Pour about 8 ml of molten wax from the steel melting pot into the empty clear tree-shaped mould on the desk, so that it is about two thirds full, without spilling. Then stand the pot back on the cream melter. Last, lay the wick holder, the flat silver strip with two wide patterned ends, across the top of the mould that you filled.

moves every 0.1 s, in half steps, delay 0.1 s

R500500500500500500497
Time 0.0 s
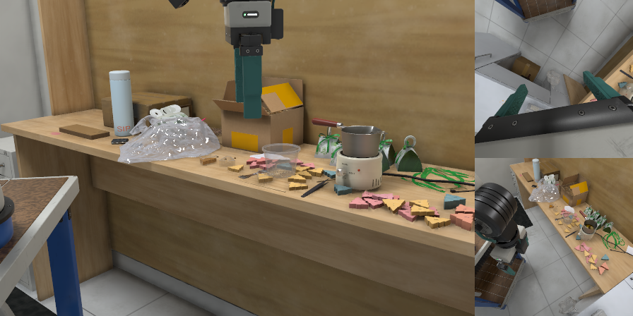C515 R504528414500600500491500600110

R503500514498494499500
R510502532495484497491
R519504557489474495500
R527506578485464493493
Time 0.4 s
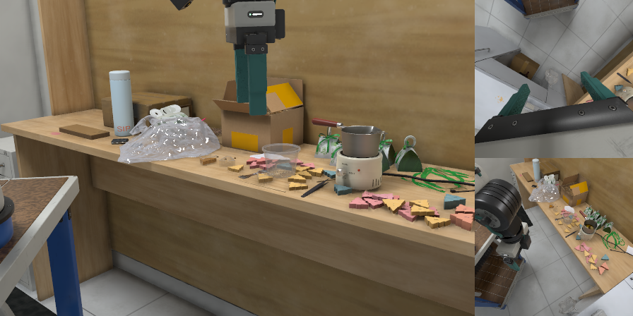C515 R505528419502600497483503598101

R529506593484458492500
R532506600484456492493
R534506601482454491500
R534506601482452491493
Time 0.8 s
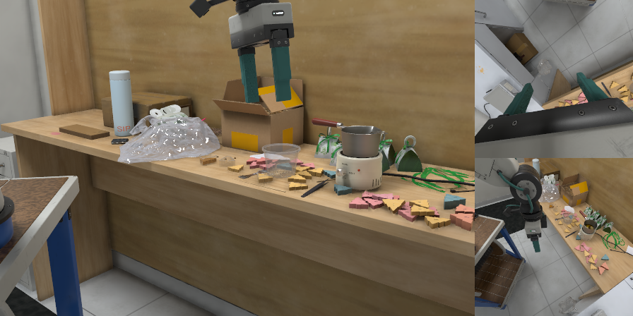C515 R512529440510598485453518586087

R533506603484452492500
R534508604484454492494
R534508604482454491500
R536506605483452489493
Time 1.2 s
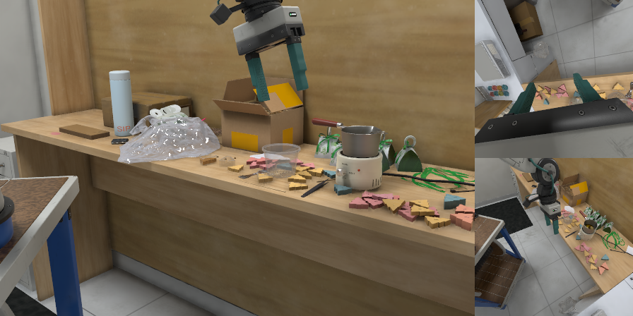C515 R520531463523595477427532560074

R536504605483452489500
R534506604482454491493
R535506607482454491500
R535504607484452492493
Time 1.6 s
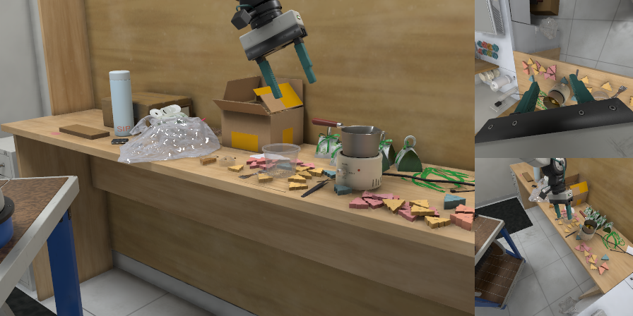C515 R528532487538589475414544525060

R535506607484452492500
R537508608483452489493
R541514601483450489500
R546524590480448490496
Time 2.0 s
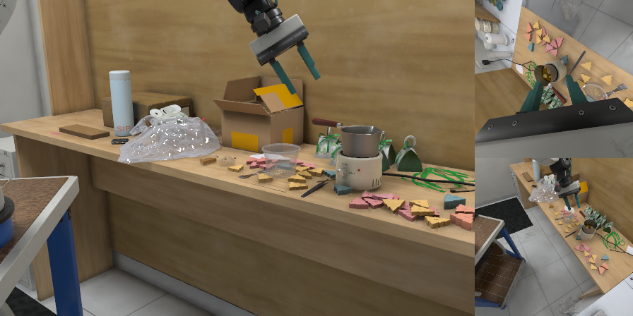C515 R536534511552583480415551486046

R551538569480448490500
R553550544482450491500
R547548522486460492500
R535540508490470494500
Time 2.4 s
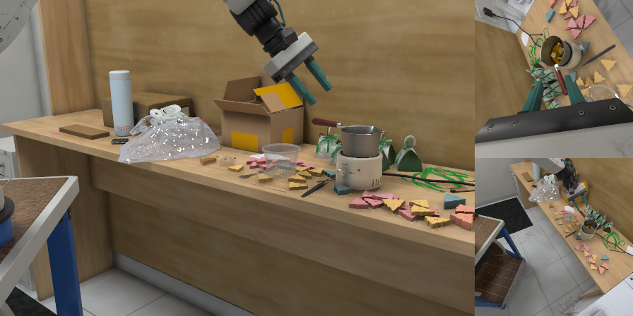C515 R547543525563577490431550448042

R522526499495482497500
R509512496498494499497
R502500497501498498497
R501498498501500498497
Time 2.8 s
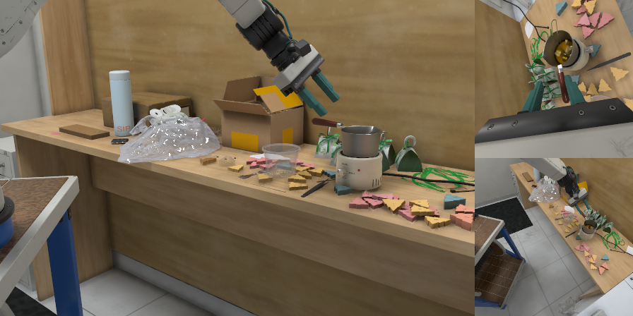C515 R551548525566575495438550439042

hold
hold
hold
R500502500
R501514494
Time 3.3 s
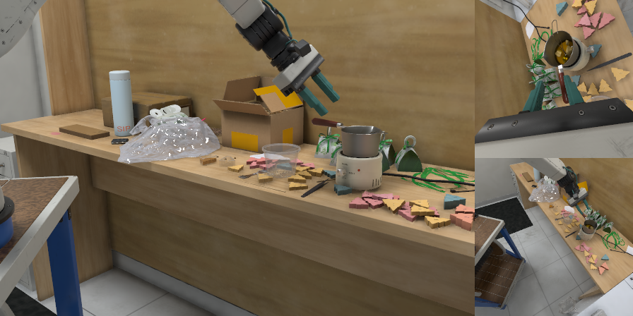C515 R551547525566575495438550439039

R505528489
R512540489
R520544491
R523538493
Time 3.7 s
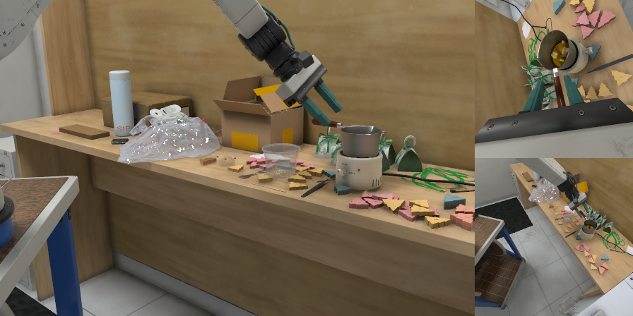C515 R553554523566575495438550439039

R521526497
R514518500
R510510499
R506506499
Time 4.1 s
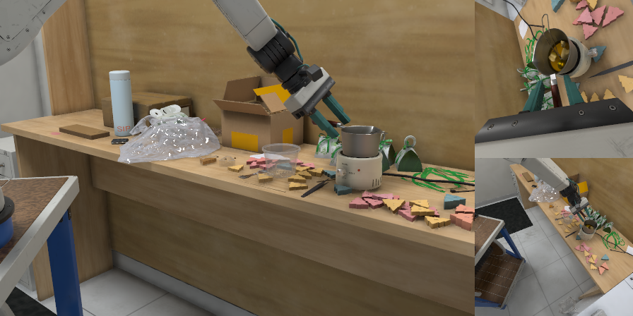C515 R557560523566575495438550439039

hold
hold
R500498500500500500461
hold
hold
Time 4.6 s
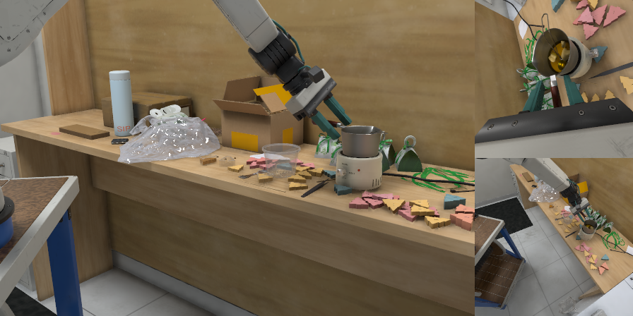C515 R557560523566575495438550439039

hold
hold
hold
hold
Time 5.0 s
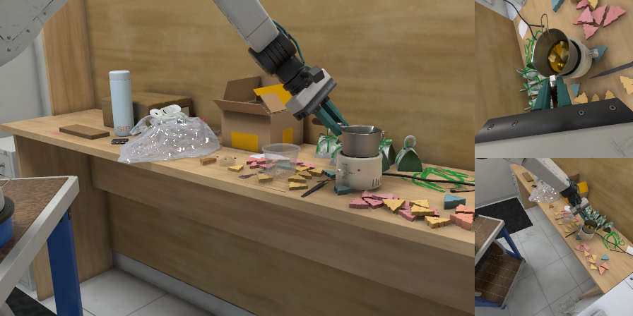C515 R557560523566575495438550439013

hold
R500486500
R500472500
R498462499
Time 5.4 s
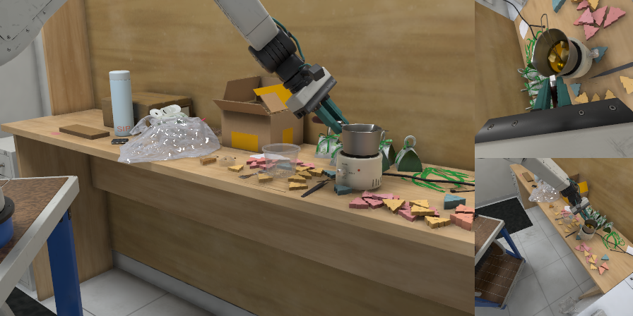C515 R558558523566575495438550439013

R498460499
R500472500
hold
hold
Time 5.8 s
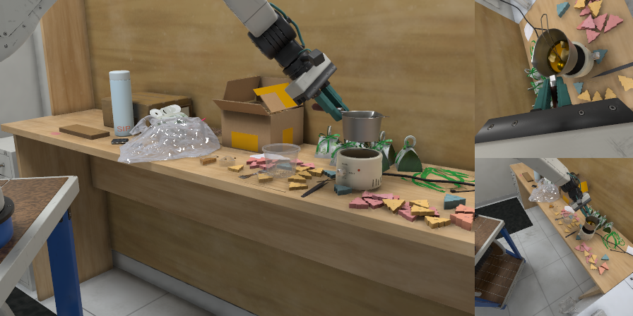C515 R557552523566575495438550439013

hold
R482500503498496499500
R461500506498492499500
R443498509500488500500
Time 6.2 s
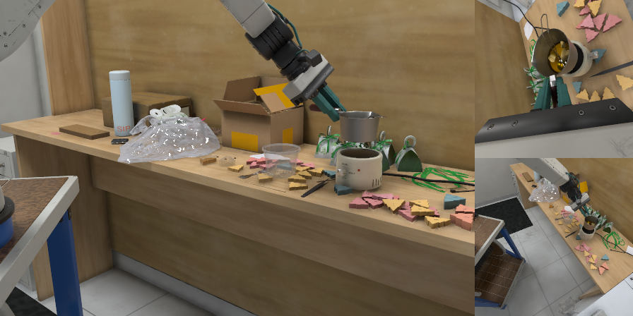C515 R555552523566575496440550438013

R430498511499482502500
R418496515492480505500
R410496520486478510500
R412496521482480514500
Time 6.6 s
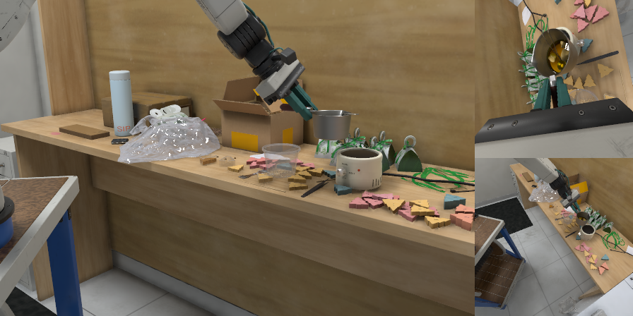C515 R538552526564576502448546428013

R420494519476480516500
R426496520474482515500
R431494521474482515500
R432496519473482514500
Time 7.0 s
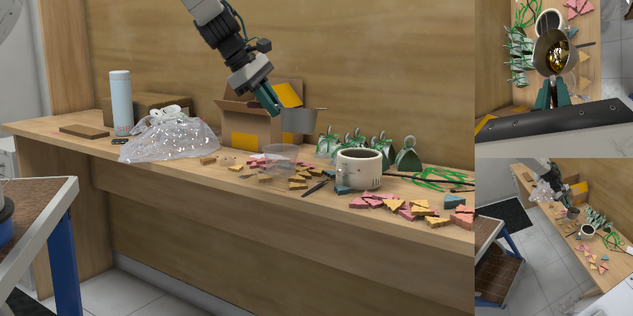C515 R521551530555583497455527415013

R430496518474484512500
R426502520472484511500
R426508520473482509500
R422522520473480509500
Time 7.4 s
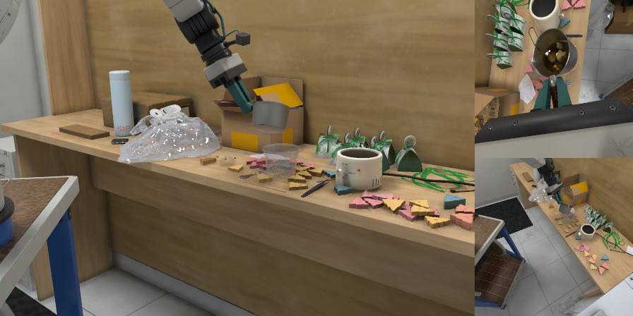C515 R505551535549586486466504406013

R418534518474480508500
R420544519478484505500
R426548517483490504500
R437550515489494503500
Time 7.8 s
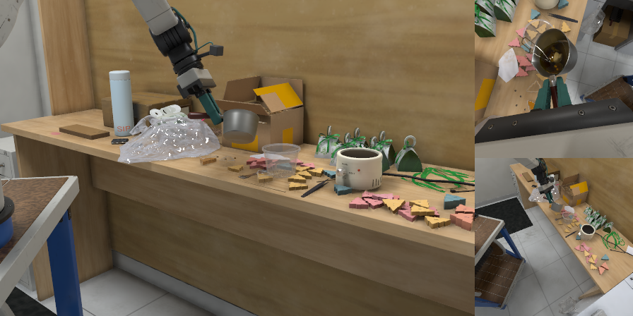C515 R487559539547585477479485403013

R448544512494498501500
R461534509497500501500
R474524508
R485512505
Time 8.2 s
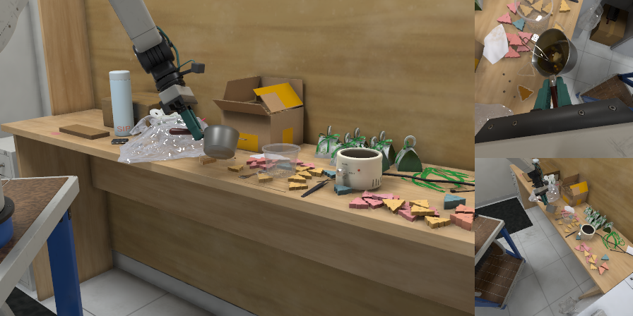C515 R476568541546585474481481404013

hold
hold
hold
hold
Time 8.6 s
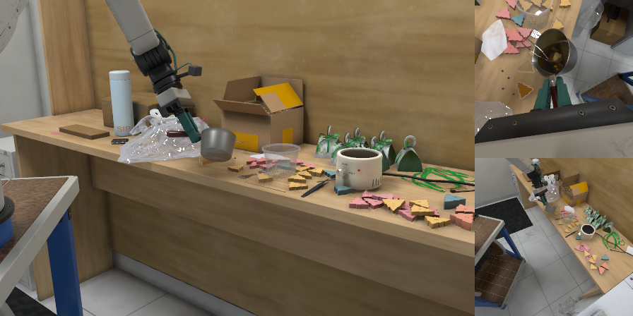C515 R475569542546585474481481404013

hold
hold
hold
hold
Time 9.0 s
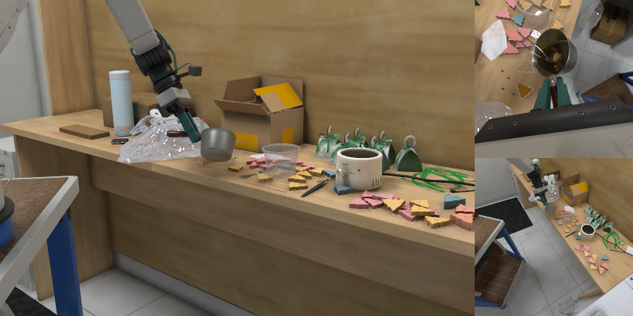C515 R475569542546585474481481404013

hold
hold
hold
hold
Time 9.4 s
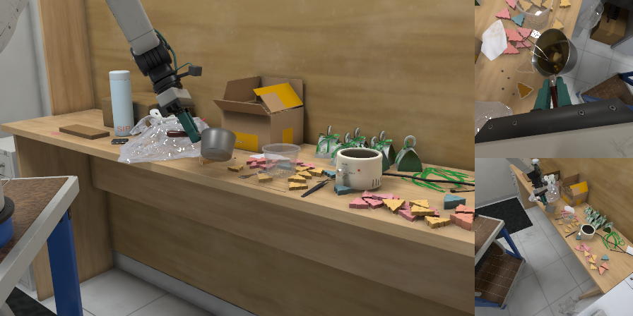C515 R475569542546585474481481404013

hold
hold
hold
hold
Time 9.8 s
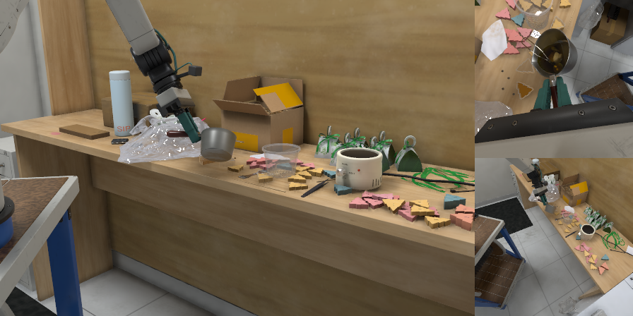C515 R475569542546585474481481404013

hold
hold
hold
hold
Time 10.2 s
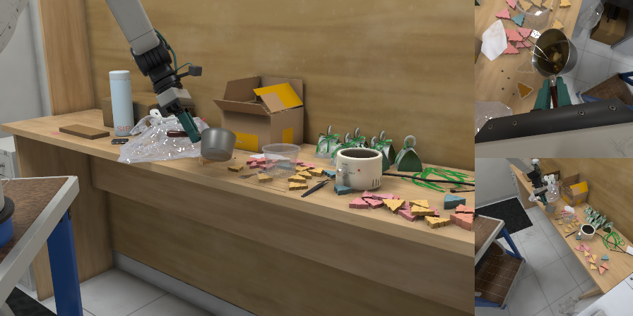C515 R475569542546585474481481404013

R502500501
R505502508494500501500
R507508516490500501500
R507510519490502501500
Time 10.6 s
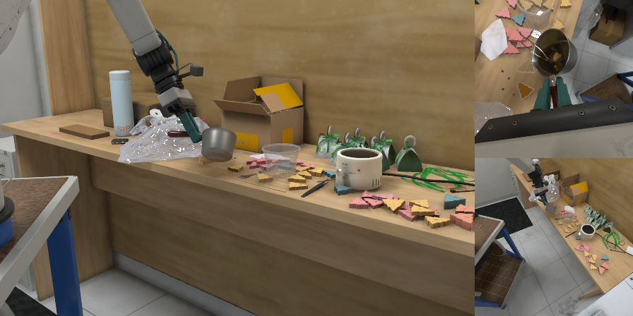C515 R476570543546584472481478404013

R507510519490500501500
R507510519490500501500
R507508516490500501500
R504504509493500500500
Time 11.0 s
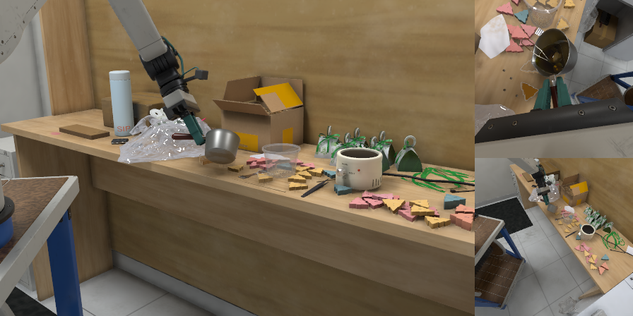C515 R478572547544582465480471406013

R502500504496500500500
R499500502494500501500
R500500500494500501500
R500500500494500501500
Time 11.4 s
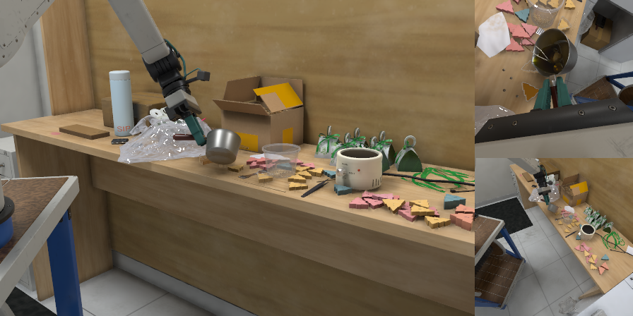C515 R478573548544581461481466408013

R499500502493500500500
R499500502493500500500
R502500501496500500500
R502498501497500501500
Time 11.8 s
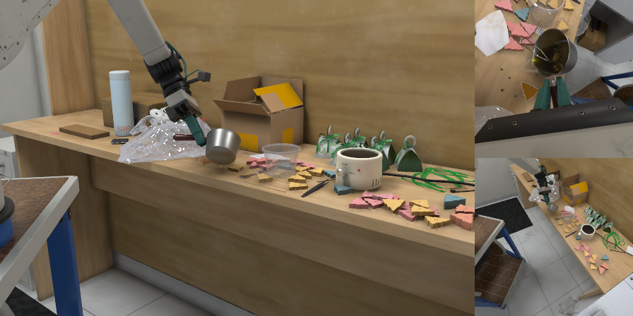C515 R478573549543580458481462409013

R500498500
hold
hold
hold
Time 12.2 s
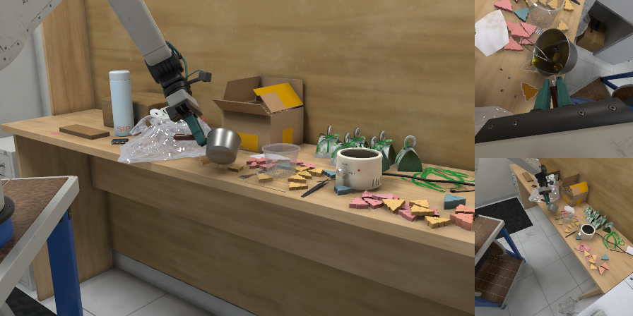C515 R478573549543580457481461410013

hold
hold
hold
hold
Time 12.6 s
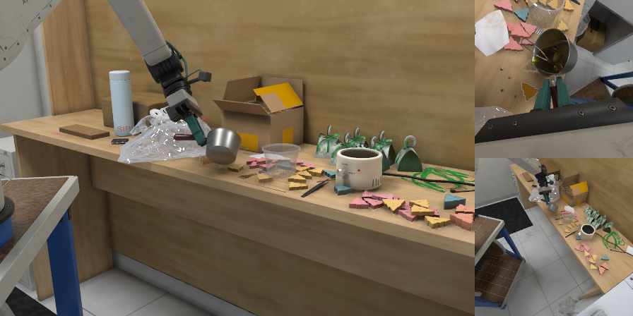C515 R478573549543580457481461410013

hold
hold
hold
hold
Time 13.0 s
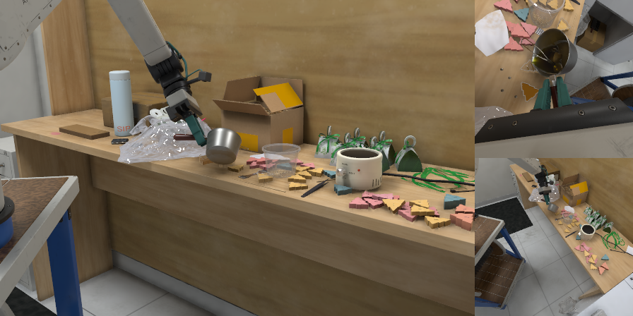C515 R478573549543580457481461410013

hold
hold
hold
hold
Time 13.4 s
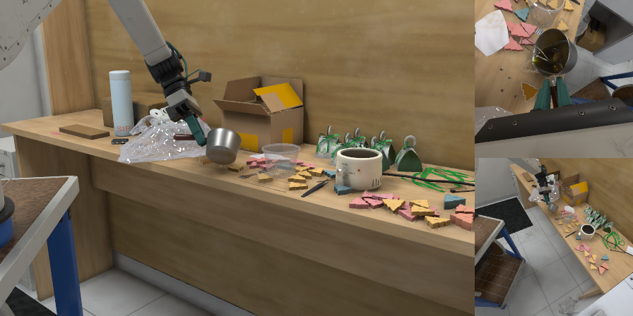C515 R478573549543580457481461410013

hold
hold
hold
hold
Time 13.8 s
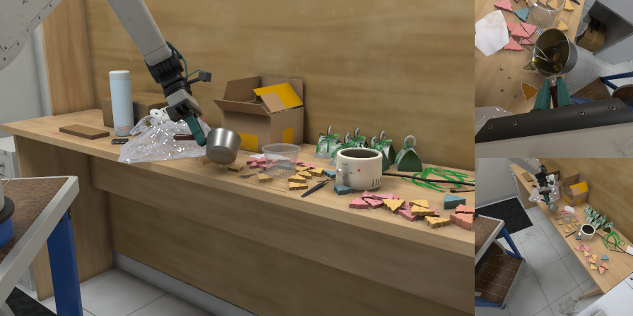C515 R478573549543580457481461410013

hold
hold
hold
hold
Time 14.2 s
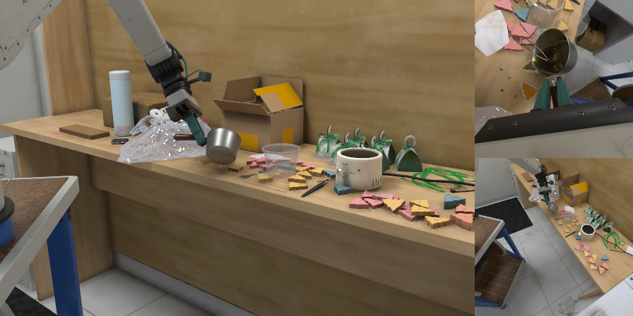C515 R478573549543580457481461410013

hold
hold
hold
hold
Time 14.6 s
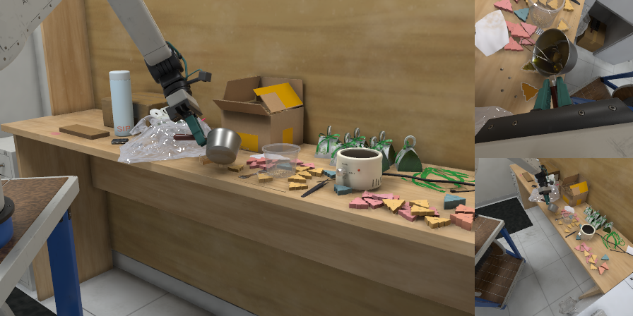C515 R478573549543580457481461410013

hold
R499498497506500499500
R499498497511500497500
R499498497515500495500
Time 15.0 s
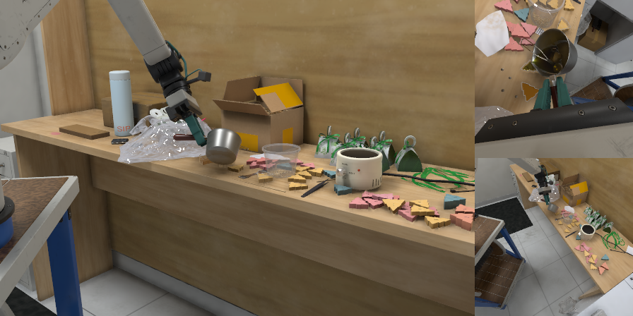C515 R478573548543581459481464409013

R499498497517500496500
R499496497514500497500
R499498497508500498500
hold
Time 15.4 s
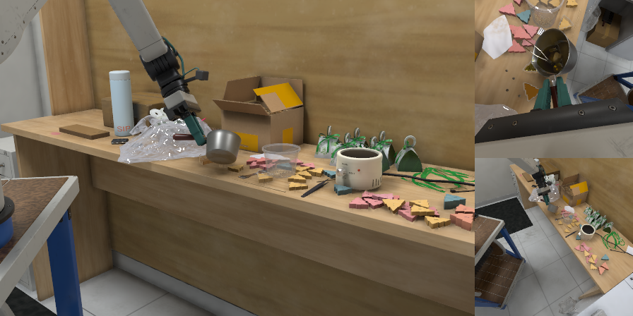C515 R478573548545583468480475405013

hold
hold
hold
hold
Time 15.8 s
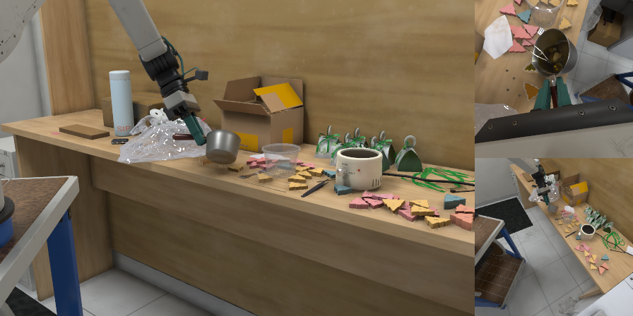C515 R478572548545584469480475405013

hold
hold
hold
hold
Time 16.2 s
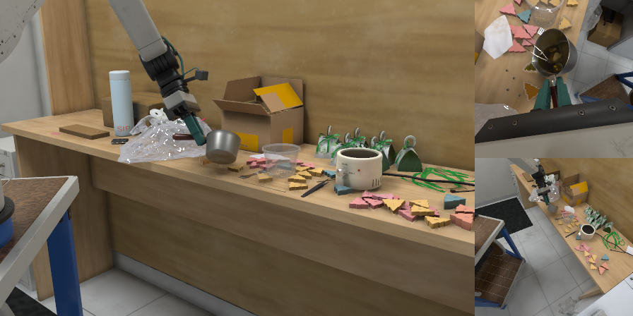C515 R478573548545584469480475405013

hold
hold
hold
hold
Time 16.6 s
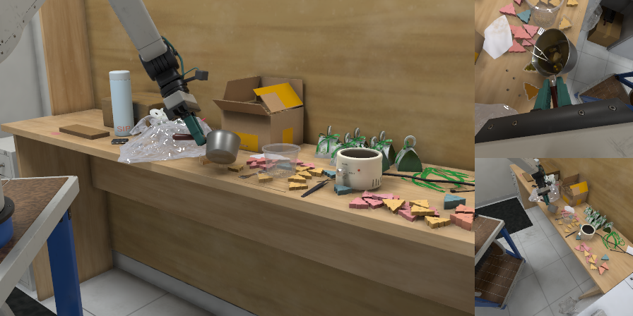C515 R478573548545584469480475405013

hold
hold
hold
R500490500506500499500
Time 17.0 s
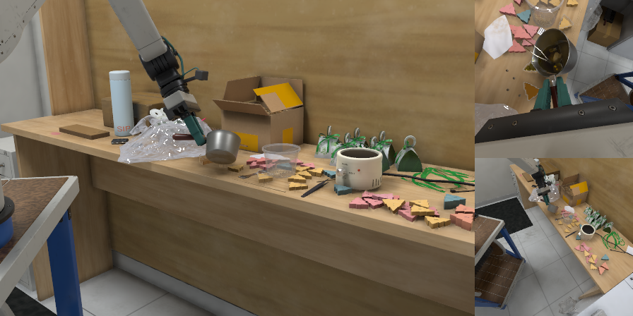C515 R478573548545584469480475405013

R501480498514500497500
R510468495519500495500
R523456489519500495500
R547446482515502498500
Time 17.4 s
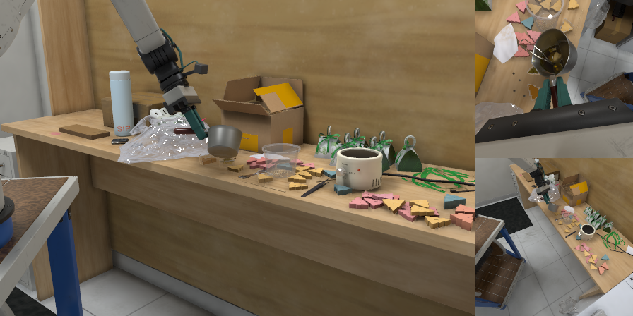C515 R480567547547585478480486403013

R567442476513504498500
R580446474515510495500
R585452473518516494500
R587464474521520492500
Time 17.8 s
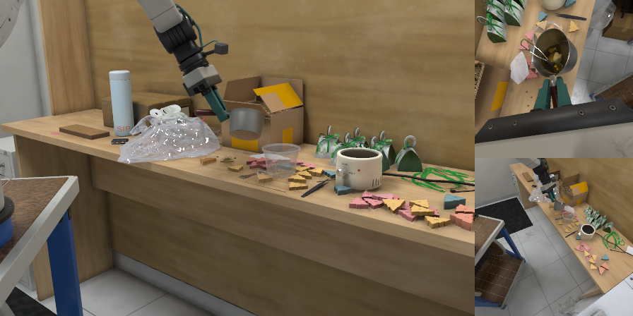C515 R495556542548586486474499403013

R585476473525520490500
R581488472525520490500
R578496473526520488500
R577502475526520485500
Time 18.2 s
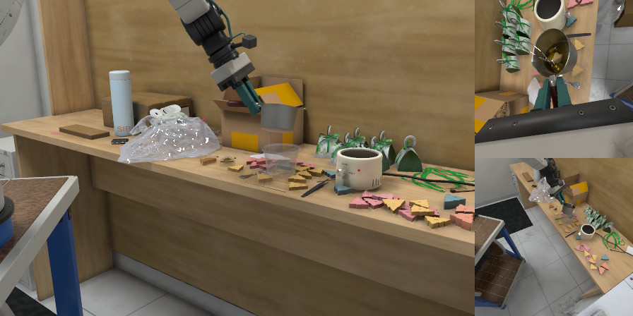C515 R514551536552585495460519410013

R575504474526520485500
R578504473525520487500
R581504472523520486500
R588504472518522486500
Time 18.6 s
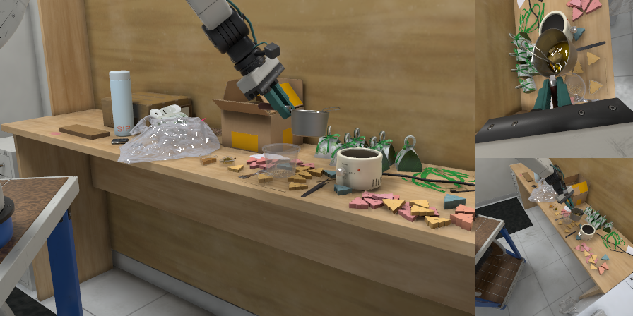C515 R531552530560580502450540423013

R591504474515524488500
R585502477507522493500
R573500482502518497500
R553498486501512498500
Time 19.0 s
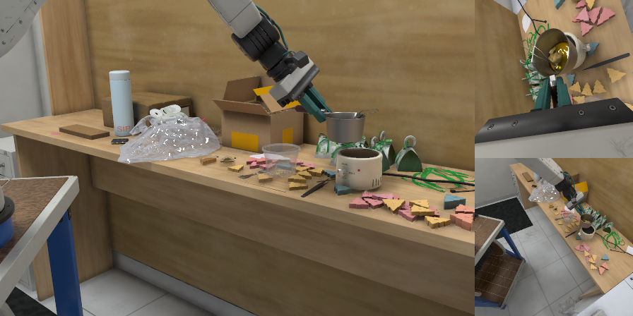C515 R550553524566575498441550436013

R537498490498508499500
R518498497498506499500
hold
R500498500
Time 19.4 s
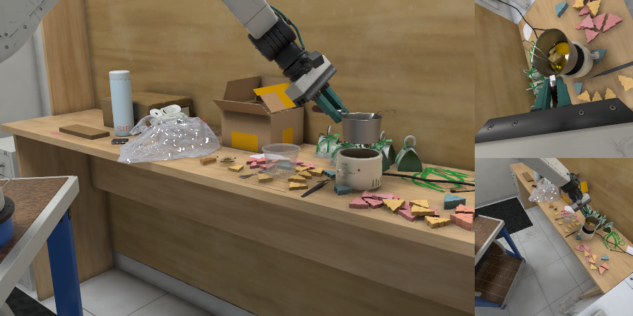C515 R557553523566575494437550440013

hold
R500502500
R500514500500498500500
R501526498
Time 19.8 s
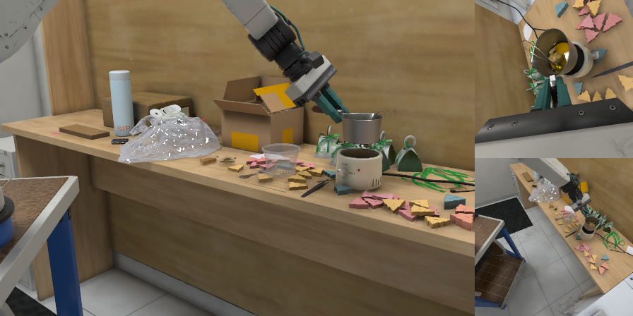C515 R557554523566575494438550440013

R501528498
R500522500
R500516500
R500512500500500500523
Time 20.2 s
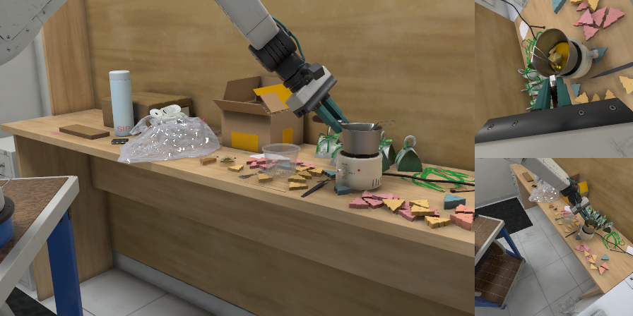C515 R558559522566575494438550439013

R500506500
hold
hold
hold
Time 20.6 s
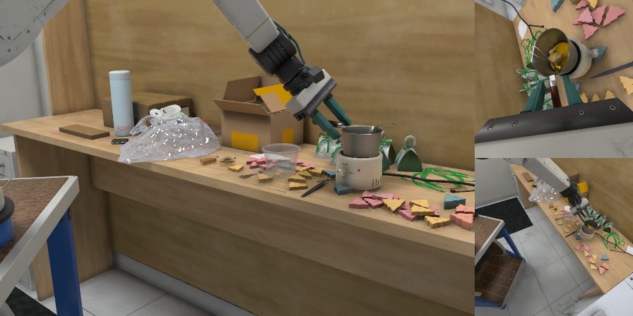C515 R558561523566575494438550440036

hold
hold
hold
R486484500
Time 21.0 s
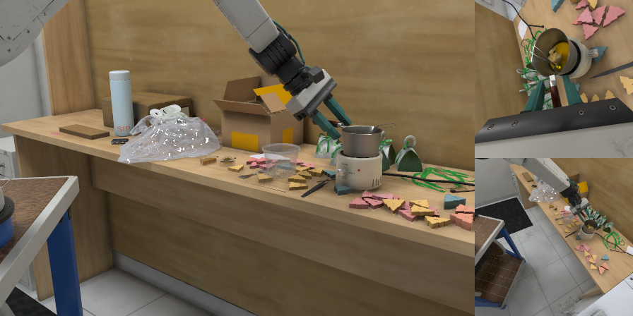C515 R558561523566575494438550439036

R468466502
R447454505503508502500
R433454506507518507500
R430476503513532513500
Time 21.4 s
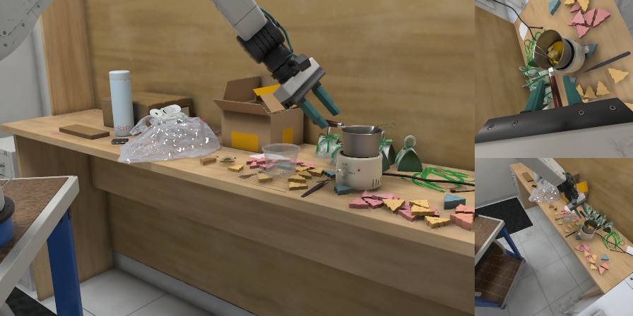C515 R549553523565576493435550443036

R434504504519546519500
R439520504521552520500
R440520505521552520500
R439522507521550520500
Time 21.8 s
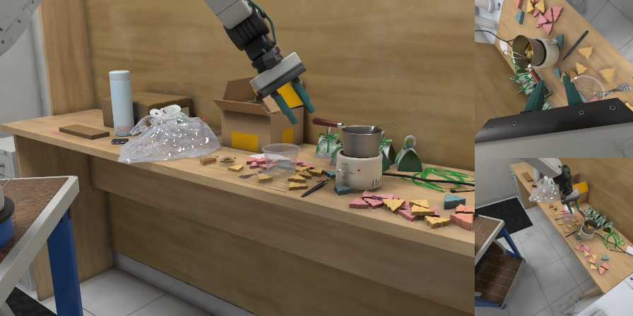C515 R534553524551585485415547477036

R439520507521550520500
R439518507521552520500
R438518509521552520500
R439518511522550521500
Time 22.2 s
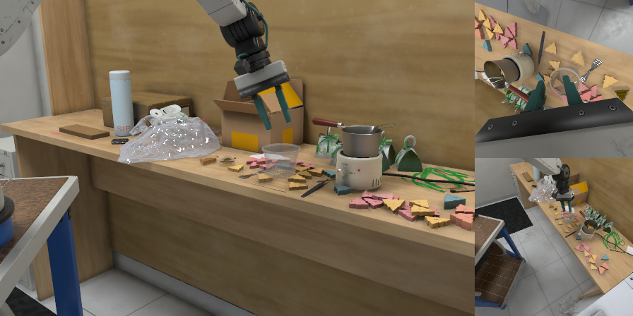C515 R521558526531594483408534519036

R440520510522550521500
R441524508521552520500
R444534510521550520500
R459554510519544519500
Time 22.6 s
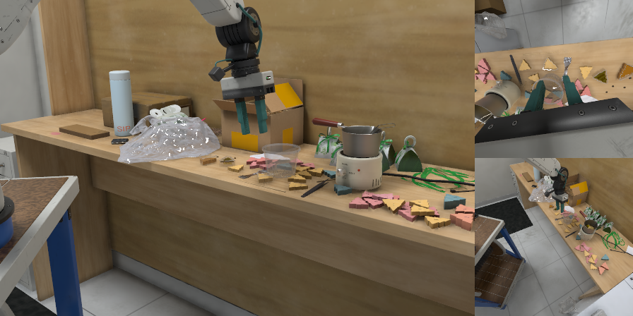C515 R507563528511599491420514558036

R471572505514536516500
R485566502511522509500
R494544501507512504500
R500522500
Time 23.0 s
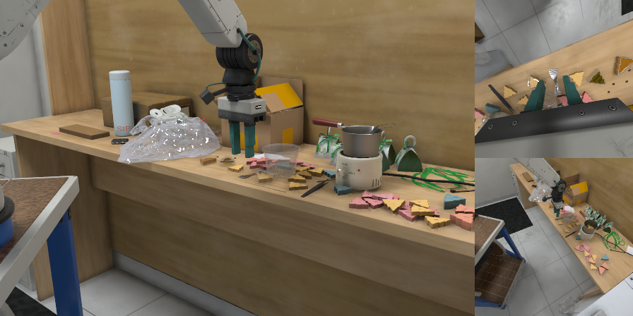C515 R502576529501600499434501576036

hold
R500500500
hold
R500504500
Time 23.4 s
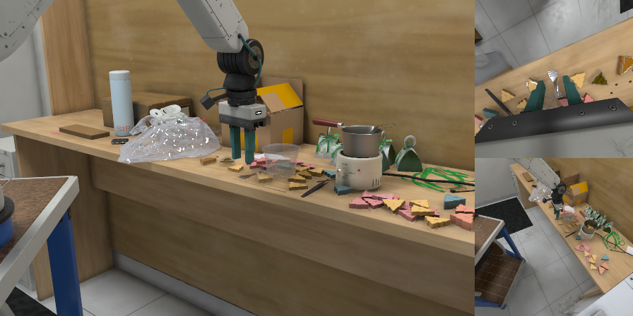C515 R502578530500600500435500576036

R499518497
R499534497
R499538497
R499534497
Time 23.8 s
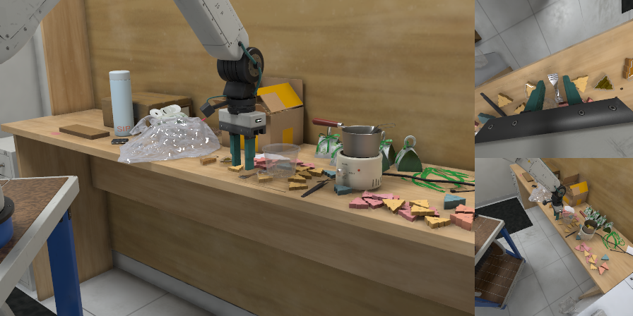C515 R502583529500600500435500576036

R498524499
R500514500
R500506500
hold
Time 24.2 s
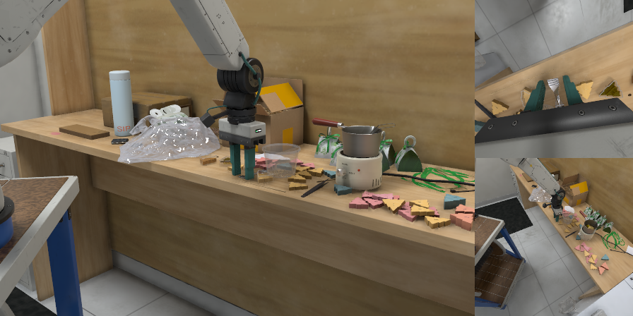C515 R502588529500600500435500576036

hold
R500500500500500500464
hold
hold
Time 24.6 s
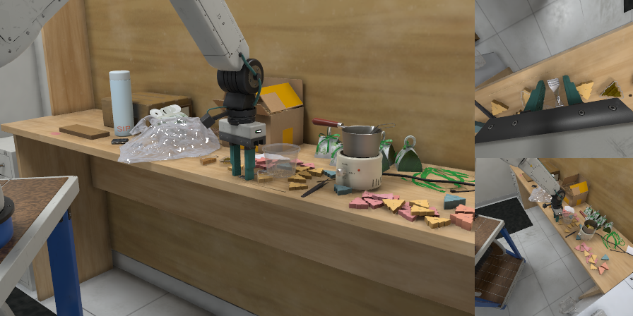C515 R502588529500600500435500576036

hold
hold
hold
hold
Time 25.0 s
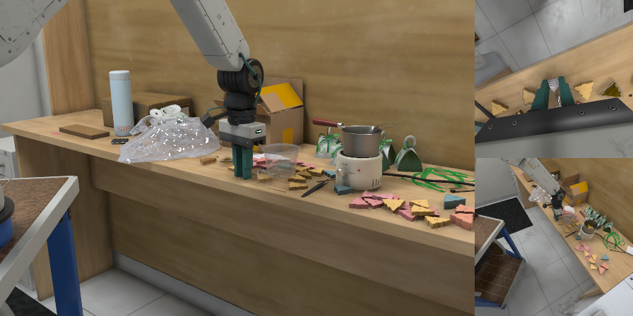C515 R502588529500600500435500576020

hold
R493484500
R485468502
R475458517
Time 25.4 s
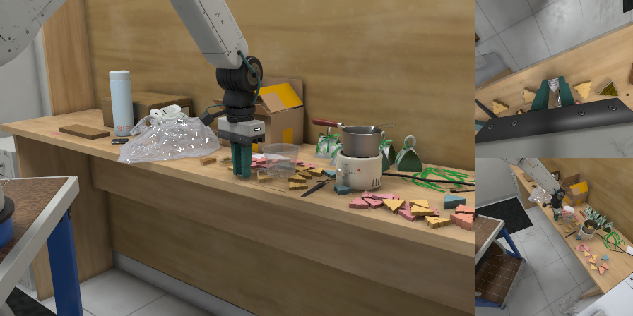C515 R501586529500600500435500576020

R470460533
R471470543
R479484546
R488496530
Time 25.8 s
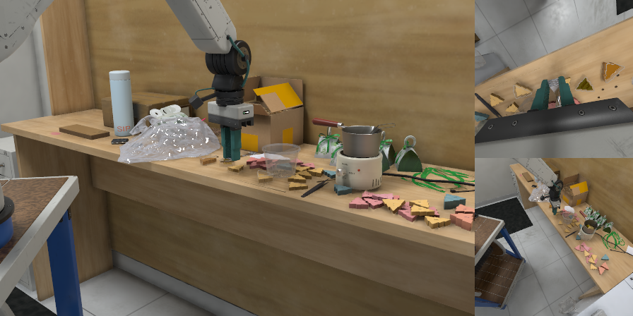C515 R495578537501600500435500576020

hold
hold
hold
R487498513
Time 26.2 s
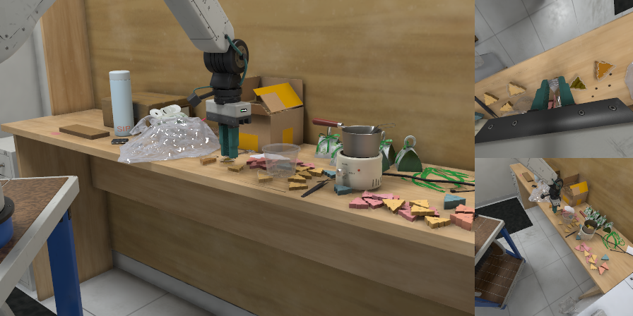C515 R494578539500600500435500576020

R476500527
R468504537
R469510539
R475518529
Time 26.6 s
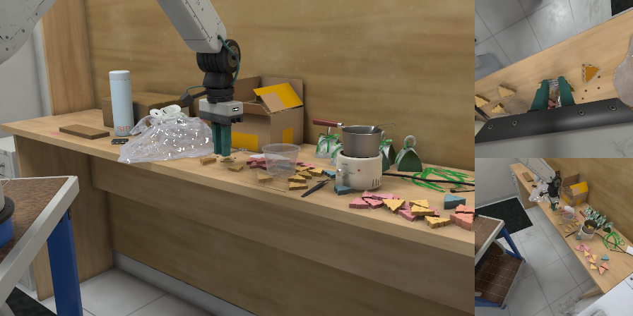C515 R488579545500600500435500576020

R489522514
R497520505
R499514502500500500514
hold
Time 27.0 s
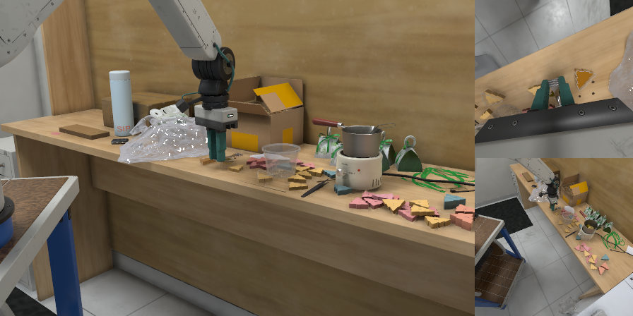C515 R486583548500600500435500576020

hold
hold
hold
hold
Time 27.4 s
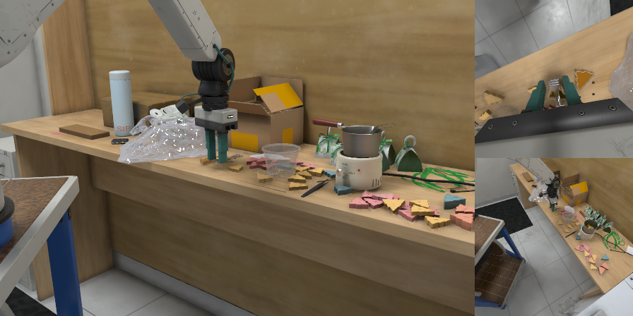C515 R486584549500600500435500576034

hold
hold
R498480499
R497458498500500500519
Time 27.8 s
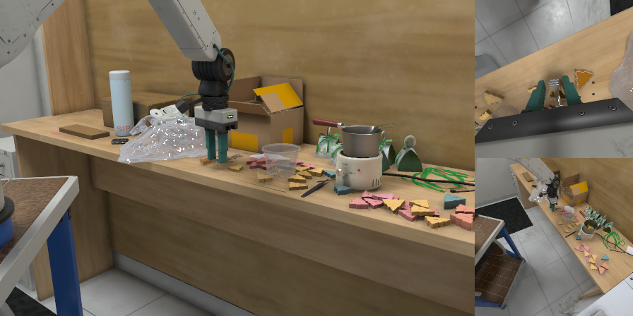C515 R486583549500600500435500576034

R493436493
R487424490500500500540
R481414486500500500531
R480416483499500502517
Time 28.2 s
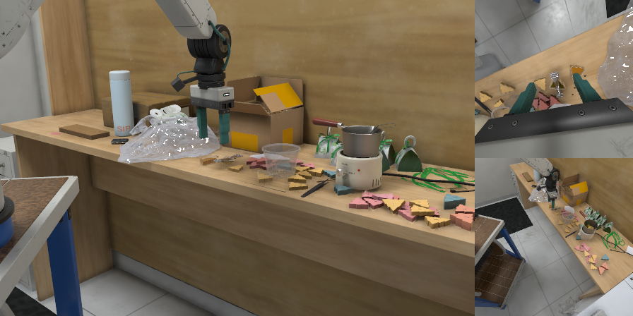C515 R484568547501600500435500576077

R483428485
R487448487
R493472493
hold
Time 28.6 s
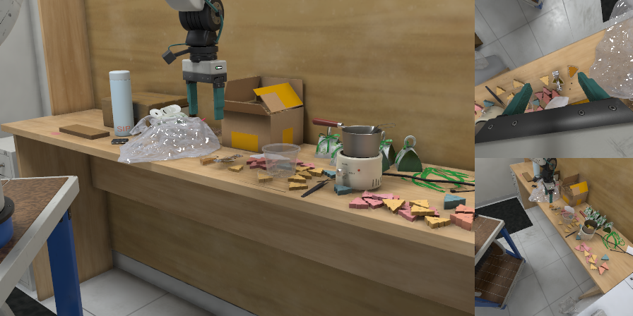C515 R480554544500600500435500576091

R500500500
hold
hold
hold
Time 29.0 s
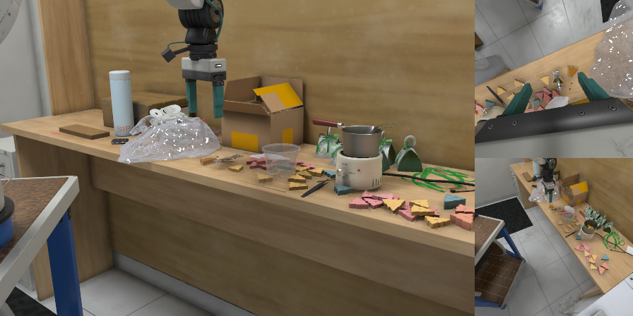C515 R480554544500600500435500576091

hold
hold
hold
hold
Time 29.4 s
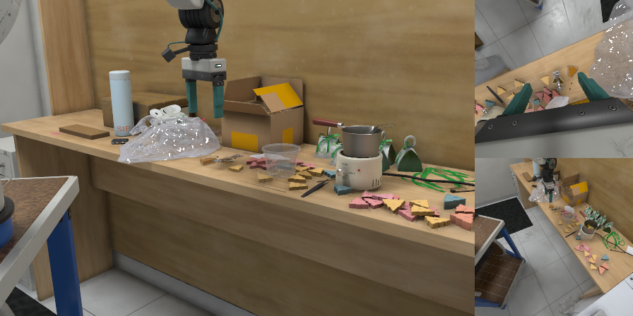C515 R480554544500600500435500576091

hold
hold
hold
hold
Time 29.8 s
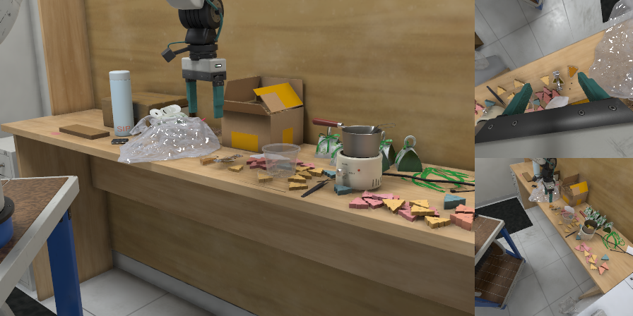C515 R480554544500600500435500576091

hold
hold
hold
hold
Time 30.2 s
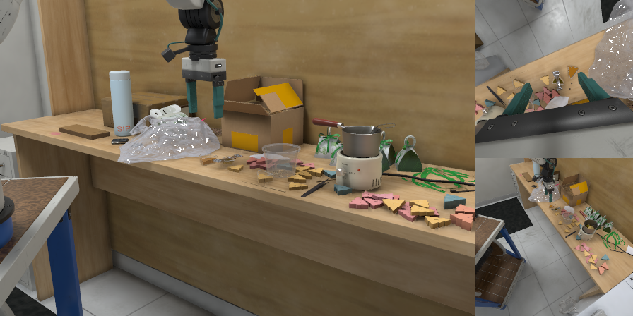C515 R480554544500600500435500576091

done
